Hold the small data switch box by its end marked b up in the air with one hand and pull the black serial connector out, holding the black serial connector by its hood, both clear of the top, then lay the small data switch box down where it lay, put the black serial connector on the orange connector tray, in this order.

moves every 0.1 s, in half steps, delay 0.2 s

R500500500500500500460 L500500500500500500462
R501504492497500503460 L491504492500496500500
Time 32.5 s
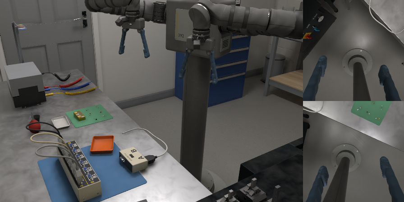C524 R481595585500600500411500546124e428541648 L548602522500600500411500545124e630545510

R499510477494500505460 L474508480498488501500
R500520456488502510460 L448514462497478503500
R499528436481502515460 L423520444494466505500
R498534419474504522460 L406526430492458506500
R498540406471504524460 L397530422492454506500
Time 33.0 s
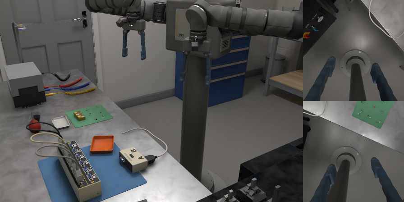C524 R481596582498600498411499546084e428541647 L544603520500600500409500541086e627545509

R498542400466504525476 L391532418492452509500
R500542396466504525500 L389532418492450509500
R500542396466504525500 L389532418490450510500
R499542395466504525500e529526435 L389530418489450509500
R499542395465504526500 L389530415489450509500
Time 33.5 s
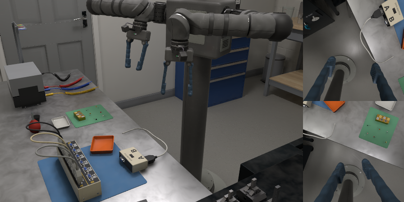C524 R481604563481596478413494549042e432543636 L523609504497600495400497509086e611547507

R499542395465504526500e536512434 L389530415489450509500
R500542396465504526500e545492432 L387532416490450510500
R500542396465504526500e555476429 L387534416490450510500
R500540396466502525500e563470425 L391544418492452509500
R499542398468502527500e573472422 L396556420491454508500
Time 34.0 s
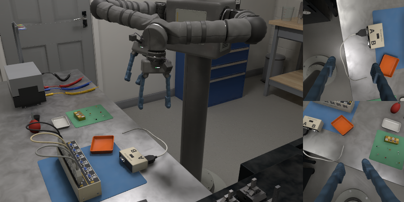C524 R481613542464584459416491554042e439546623 L502615487495599488403493475086e589549508

R498538400468502527500e579474422 L410576429491460508500
R499536408468504524500e584476423 L426594439492468506500
R499528420472502520500e579482435 L452598454494478505500
R499522439479502515500e565488449 L470586470
R499514457e543494467 L486562483
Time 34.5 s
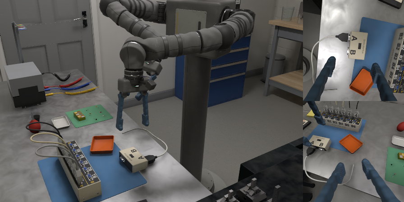C524 R481621523450566444419489558042e453541608 L484628473496599483414488450086e565557516

R499508477492500506500
L497516497496500501500
hold
R500500500 L500502500
hold
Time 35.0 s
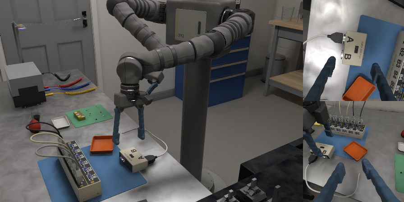C524 R481623516446558439420488559042e462539601 L481638470496598481416486447086e558564520

hold
hold
L500516500
L499532498502498499500
L500550497
L498558494
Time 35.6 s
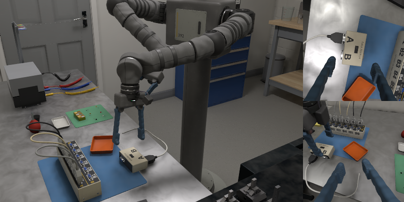C524 R481623516446558439420488559042e463539601 L481639470496598481416486447086e558565520

L498554494
L498546494
L499530496
hold
hold
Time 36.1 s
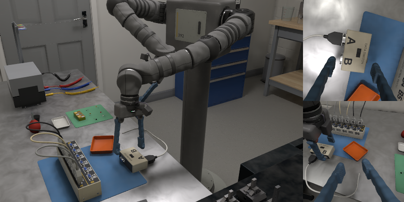C524 R481623516446558439420488559042e463539601 L481648469496598482417487446086e554571524

L499502498500500500460
L500500500500500500460
L500500500500500500460
hold
L502498499500500500460
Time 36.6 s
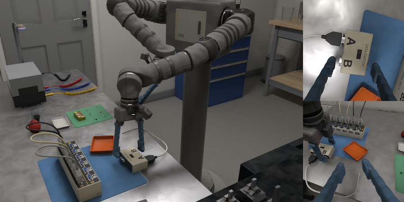C524 R481623516446558439420488559042e463539601 L481651469496598481417487446086e553572525

L500500500500500500460
L500500500500500500490
L500500500500500500490
L500500500500500500490
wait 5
R512498493e516490492 L497480503
R523494484e534482482 L495458507500496503500
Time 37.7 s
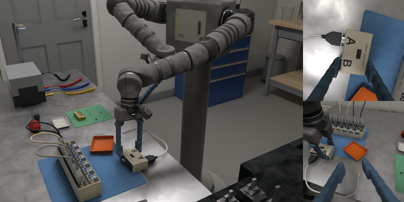C524 R481623516446558439420488559042e463539601 L481650469497598482417487446059e553572524

R543490470e551482471 L490424519499490506500
R557486459498500501500 L485404533501482507500
R569486449 L476402553502472512500
R574488442497500500500 L471410568503464513500
R566494435497500500500 L470426577503460516500
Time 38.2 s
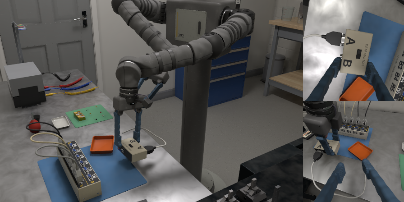C524 R488622512446558439420488559042e469537597 L479640472495598481420484442059e557567521

R550504435 L468438575503460516500
R527510444 L474454566501466514500
R507514461498500501500 L479466551502474512500
R497512477 L487480531502484506500
hold
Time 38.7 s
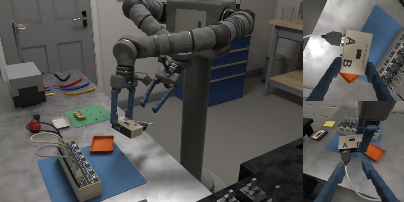C524 R498622500446557439421489560042e481541590 L473626486489597480440477424059e561557518

hold
hold
hold
R491510489502500499500 L500498500
R483520480
R473532470
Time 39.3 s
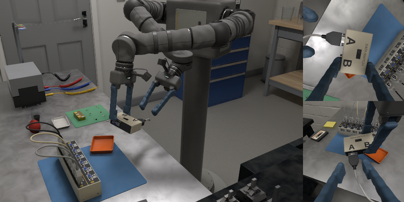C524 R497623498445557438421489560042e483543590 L472625488489597480444477420059e561555518

R469536466502498499500e492544496
R469532469e492544499
R473526473
R483518483
R491508489500500500500
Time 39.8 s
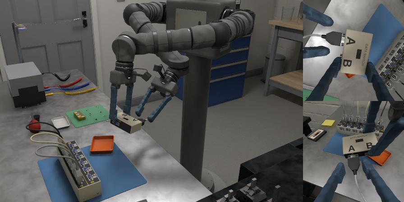C524 R494627494446558439421489560042e482549589 L472625488489597480444477420059e561555518

R497504497
R499500498500500500460
R500500500500500500460
R500500500500500500460
hold
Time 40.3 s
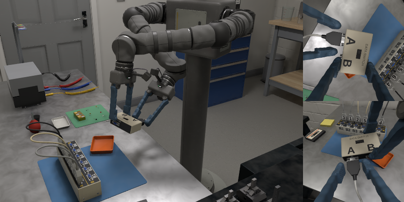C524 R491630491446558439420489559042e482552589 L472625488489597480444477420059e561555518

R500500500500500500469
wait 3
R504500505 L500498500497502500500
R508502509502502499500 L500498503
R512502511502506499500 L500498503497504500500
R515504511500512497500
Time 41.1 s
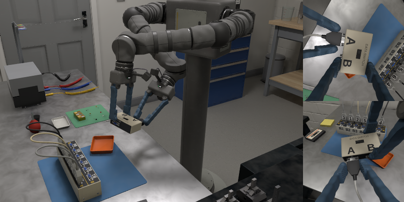C524 R491630491446558439420489559030e482552589 L472625489489597480444477421059e561555518

R515504511500512497500 L499498498498506501500
R515504511502506496500
R510504512506490498500
R508502516507478499500 L497496497496506501500
R508502516507476499500
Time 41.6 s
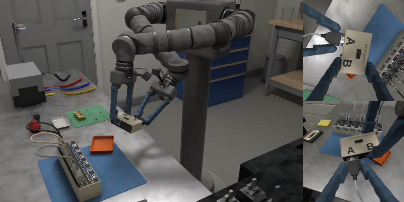C524 R492630492443558442424490564030e484552588 L473625490489598481443478421059e561555518

R510502515 L497496497496508501500
R513504513503500497500 L498496494496508501500
R516504510502510499500 L498496494
R516504510500512497500 L498496494496508501500
hold
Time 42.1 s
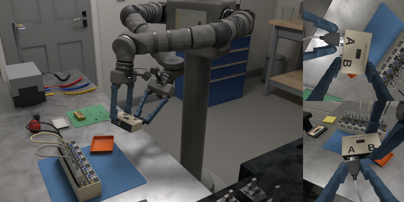C524 R492630493449560438418488556030e479550590 L472625490489597480442478422059e562555518

hold
hold
L500500500
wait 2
R502502499502496499500 L504506492499504498500
R502502499501490494500 L511514478499510496500
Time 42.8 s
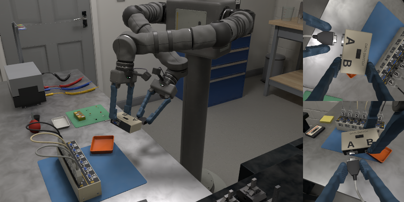C524 R493631494447560440420489560030e481550589 L472625489488597479439476424059e562555518

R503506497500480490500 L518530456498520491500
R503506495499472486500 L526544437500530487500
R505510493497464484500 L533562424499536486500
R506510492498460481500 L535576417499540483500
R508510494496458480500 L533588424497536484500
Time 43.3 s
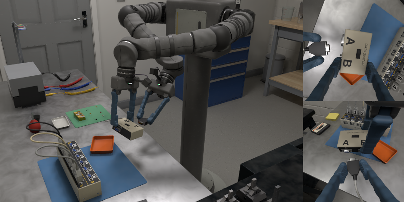C524 R494632494456563435414493551030e476551591 L475629483490598481430479431059e562558518

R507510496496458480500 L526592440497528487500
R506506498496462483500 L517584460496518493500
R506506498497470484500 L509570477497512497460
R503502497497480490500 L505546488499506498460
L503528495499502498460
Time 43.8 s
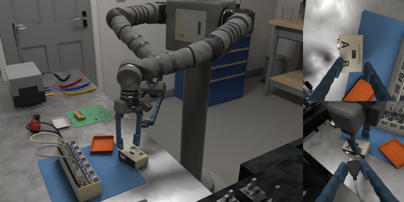C524 R495634493483565426404505527030e461555599 L481646470495598482416486447049e557569521

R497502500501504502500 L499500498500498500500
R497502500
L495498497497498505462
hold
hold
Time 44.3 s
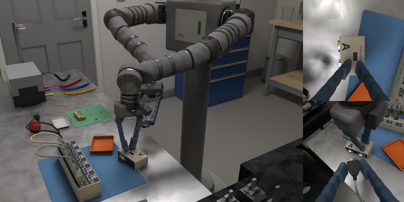C524 R496634492487565425403507523030e458556602 L481647470496598483415487448008e554571523

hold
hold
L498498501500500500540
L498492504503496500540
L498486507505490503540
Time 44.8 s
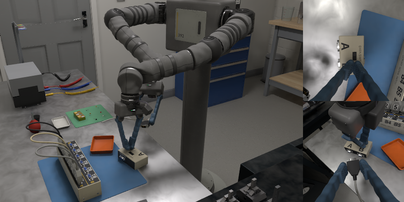C524 R495634493486566426403507524030e459556601 L480647470494598482416486448000e556571522

L496482511509482505540
L497486513512476508540
L495490512514476507540
L496494511511480507531
hold
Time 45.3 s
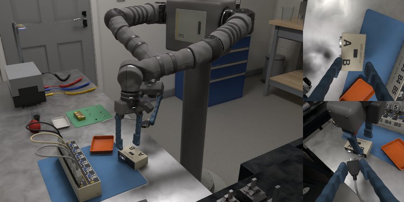C524 R495634493486566426403507524030e459556601 L480644472493599486421486440062e556570522

hold
hold
hold
L500514500502500499500
L499526498
L497536497
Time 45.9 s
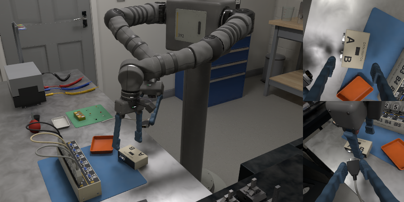C524 R495634493486566426403507524030e459556601 L479644473492599489426486434086e557570522

L497536497
L497526497499498498500
hold
hold
L500502500500500500460
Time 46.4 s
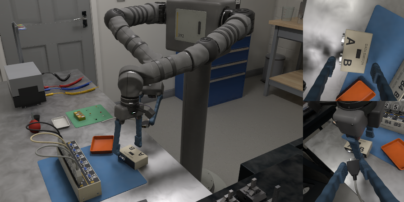C524 R495634493486566426403507524030e459556601 L479649472492599490426487434086e553573525

L500500500500500500460
L500500500500500500460
L500500500500500500460
L500500500500500500460
L502512499502500499490
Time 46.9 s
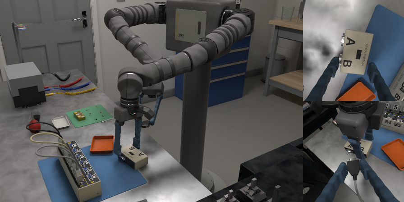C524 R496634493486566426403507524030e459556601 L479650472493599489427488433059e552573526

L502512499502500499490
L502512499502500499490
L501516502500500497490
L503520503500500497490
L503512503500500497464
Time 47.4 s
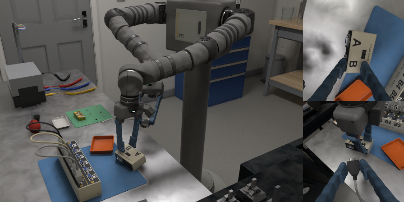C524 R496634493486565426403507524030e459556601 L479648472492599489427486433027e553572525

L499500498501500502500
L495502494
hold
hold
hold
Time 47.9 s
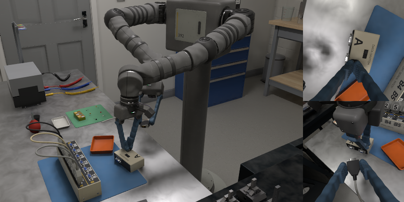C524 R495634493486566426403507524030e459556601 L479648472492599490427487433000e552572525

L500494500
L500488500498500501540
L499482496497502503540
L496480493495504507540
L495482491495504509540
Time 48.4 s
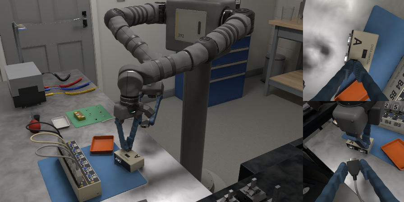C524 R495634493486566426403507524030e459556601 L479648471491599490427487433000e552572525

L498484491495504509540
L498488494496504508540
L497494497498502504527
hold
hold
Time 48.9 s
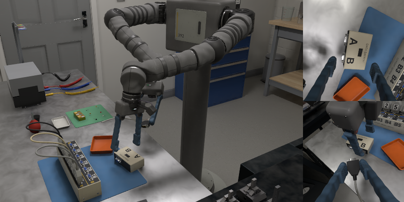C524 R496634493486566426403507524030e459556601 L478645470486598487426481436082e559571521

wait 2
L499512498
L496526495
L495538494
L495542494
L496540495
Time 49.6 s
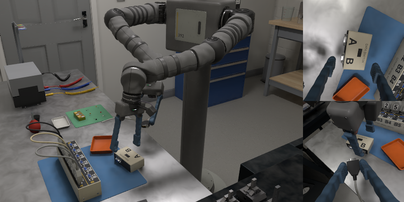C524 R496634493486566426403507524030e459556601 L478645470486598486426480436086e558571521

L496534495
L497522497
hold
hold
hold
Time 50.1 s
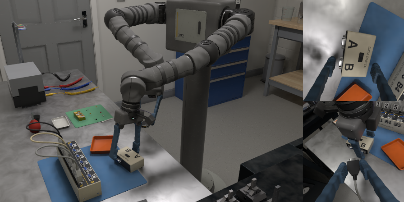C524 R495634493486566426403507524030e459556601 L477653469486598487426481436086e553575525

L500500500500500500460
L500500500500500500460
L500500500500500500460
hold
L500500500500500500460
L500500500500500500490
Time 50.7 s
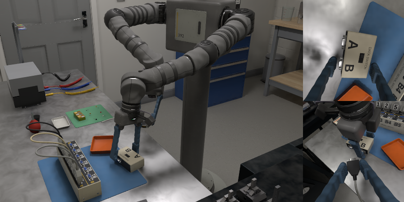C524 R496634493486566426403507524030e459556601 L477653469486598486426480436070e553575525

L500500500500500500490
L500500500500500500490
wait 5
L502490499498502501500
L504482499498504501500
L509474498497508505500
L514476499495512507500
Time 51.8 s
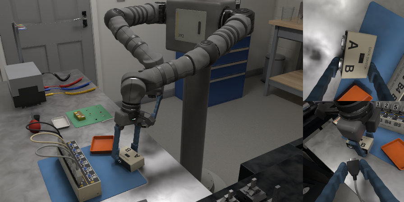C524 R495634493486566426403507524030e459556601 L477653469485598487426480436067e554575525

L517484499494516508500
L520496499494518508500
L518510500495516507500
L514520501497512505500
L508522501498508504500
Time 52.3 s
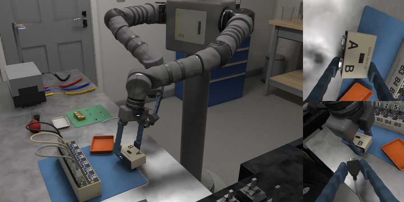C524 R496634493486566426403507524030e459556601 L479649468480597484422475443067e565574517

L503520500
L502512499
hold
L500502500
hold
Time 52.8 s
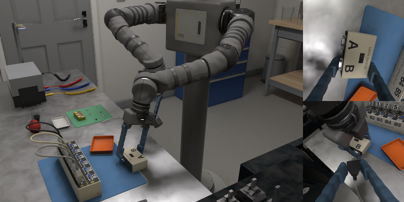C524 R495634493486566426403507524030e459556601 L481653468477596484419472448067e570577516

hold
L500500500498500501515
hold
hold
hold
hold
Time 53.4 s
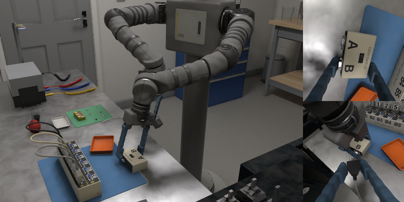C524 R496634493486566426403507524030e459556601 L481653468476596483420471448079e570577515

hold
L504492502e505488496
L509470505
L522442505
L542412501
L568406488
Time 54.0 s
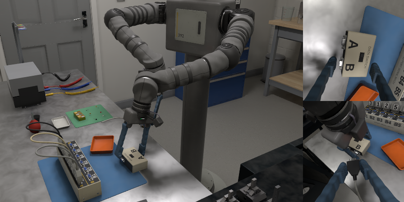C524 R495634493486566426403507524030e459556601 L482651469476596483420471448082e571576515

L594412472502500499500
L612426457
L621434449
L626440446
L623444445e604468487
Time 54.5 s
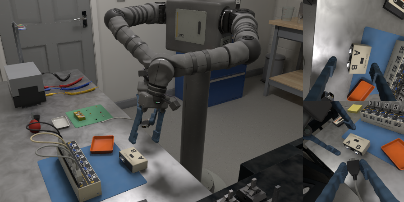C524 R495634493486565426403507524030e459556601 L497635465476596483420471448082e587567508

L610452451
L589460460
L561472473
hold
hold
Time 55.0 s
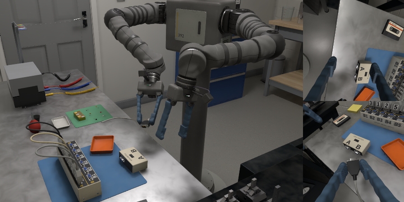C524 R496634493486565426403507524030e459556601 L519625456476596483420471448082e607562506

hold
hold
hold
hold
R501480494501500502500
R503456487504500502500
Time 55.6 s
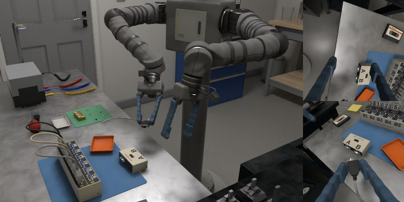C524 R495634493486566426403507524030e459556601 L521624454477596484419471448082e610561506

R503424479507498505500
R504402473509498505500
R496390470511496507500
R480386470511498507500
R454396473509496505500
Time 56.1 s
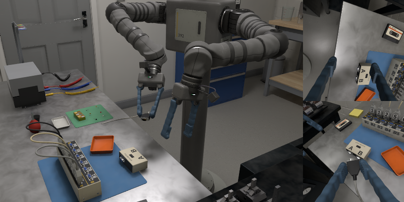C524 R496623489485568428403504523030e461548600 L521624454477596484419472448082e609561506

R428410479
R404428483
R389444488500498500500 L500500500
R383452490500498500500
R380458492
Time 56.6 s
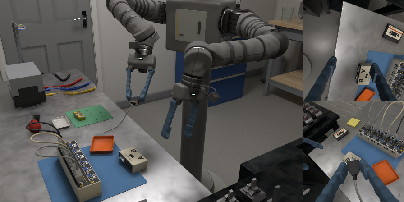C524 R487606485484571431402500522030e462537602 L521624454477596484419472448082e609561506

R378460494500498500500
R378460494500498500500
R380460492
R386460493498498501500
R401466496498498501500
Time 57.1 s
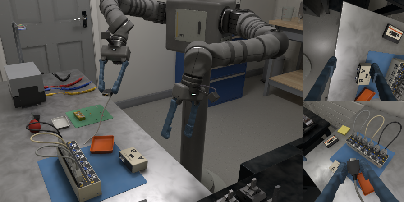C524 R464597483486571431402500520030e454537608 L521624454477596484419471448082e610561506

R422474497
R452484498
R475492498
hold
hold
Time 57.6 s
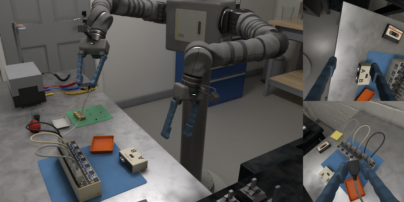C524 R445590482487571431402500519030e451539611 L521624454477596484419472448082e610561506

hold
hold
hold
hold
hold
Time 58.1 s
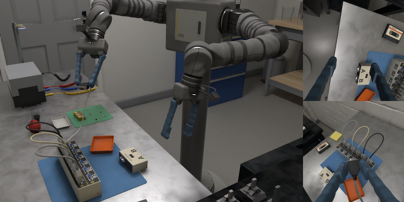C524 R444590482486571430402500519030e451539610 L521624454477596484419472448082e610561506

hold
hold
hold
hold
hold
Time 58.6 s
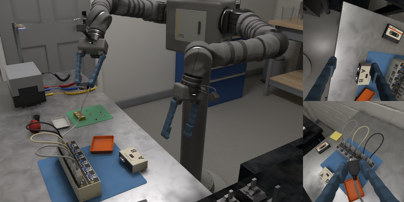C524 R444590482486571430402500519030e451539610 L521624454477596484419472448082e610561506

hold
hold
hold
hold
hold
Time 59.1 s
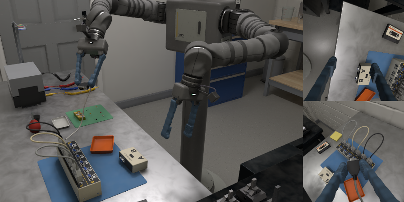C524 R444590482486571430402500519030e451539610 L521624454477596484419472448082e610561506

hold
hold
hold
hold
hold
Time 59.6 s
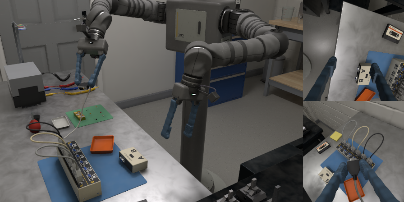C524 R444590482486571430402500519030e451539610 L521624454477596484419472448082e610561506

hold
hold
hold
hold
hold
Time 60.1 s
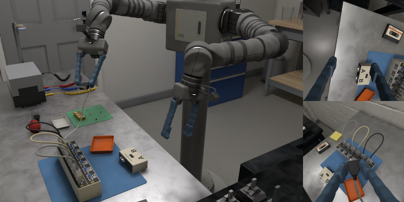C524 R444590482486571430402500519030e451539610 L521624454477596484419472448082e610561506

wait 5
R501518502502498499500
R501540502503498500500
R503570503504496499500
R503592503504496499500
R504608505507496499500
R507614505507496499500
R511616507507496499500
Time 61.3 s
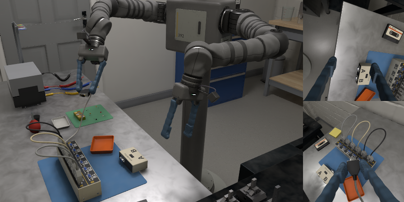C524 R444597482487572431402500518030e451543610 L521624454477596484419472448082e610561506

R516616510506496501500
R520614515506496501500
R527612517506496501500
R531610519506496498500
R532604520506496498500
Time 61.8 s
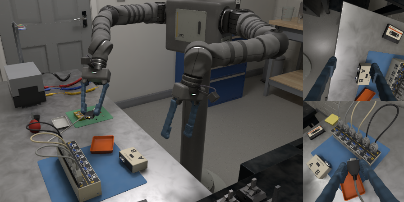C524 R446621484489575435401499515030e451554608 L521624454477596484419472448082e610561506

R527586517504496499500
R521566513
R513542510503498500500
hold
hold
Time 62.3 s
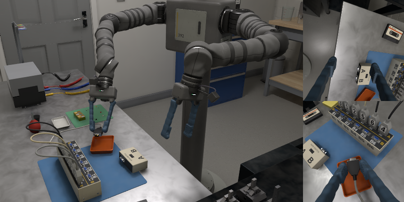C524 R452639487492577437401499512030e452563607 L521624454477596484419472448082e610561506

hold
hold
hold
R500516497
R499532496
R499546496499500498500
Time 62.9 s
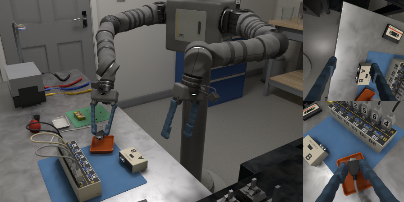C524 R453643488492578437401499512030e452564607 L521624454477596484419472448082e610561506

R499550496
R499546498
R500538500
R498524501
hold
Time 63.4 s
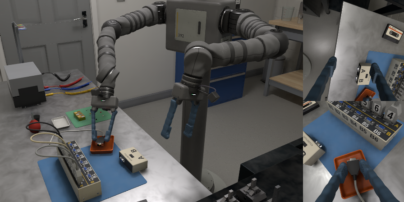C524 R453649487493578437401500512030e454570606 L521624454477596484419472448082e610561506

hold
R500502500
hold
hold
R500500500500500500510
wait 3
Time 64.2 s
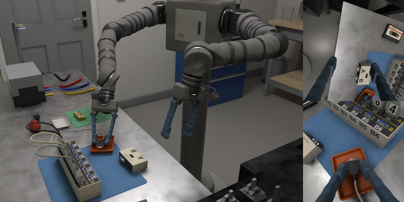C524 R453653487492577437401500512030e454572606 L521624454477596484419472448082e610561506

hold
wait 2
R501486504
R502466512
R502436524
R505410537
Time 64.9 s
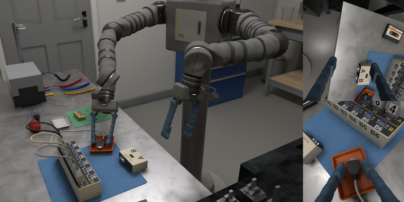C524 R453653487492577437401500512040e454572606 L521624454477596484419472448082e610561506

R507392549
R508384553
R506398552
R506418542
R504446527
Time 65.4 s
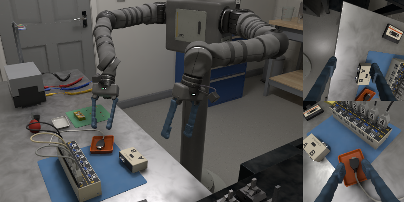C524 R453639493492577437401500512040e446558613 L521624454477596484419471448082e610561506

hold
R502488506
hold
hold
hold
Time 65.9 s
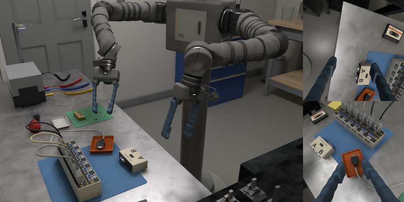C524 R454625499492577437401500512040e442549618 L521624454477596484419472448082e610561506

hold
hold
hold
hold
hold
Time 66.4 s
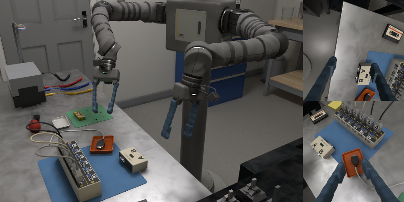C524 R454625500492577437401500512040e442549618 L521624454477596484419472448082e610561506

hold
hold
hold
hold
hold
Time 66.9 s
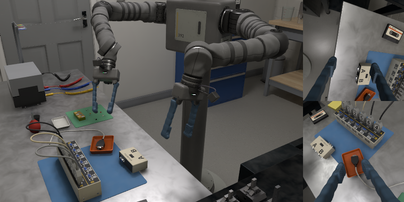C524 R454625500492577437401500512040e442549618 L521624454477596484419472448082e610561506

done
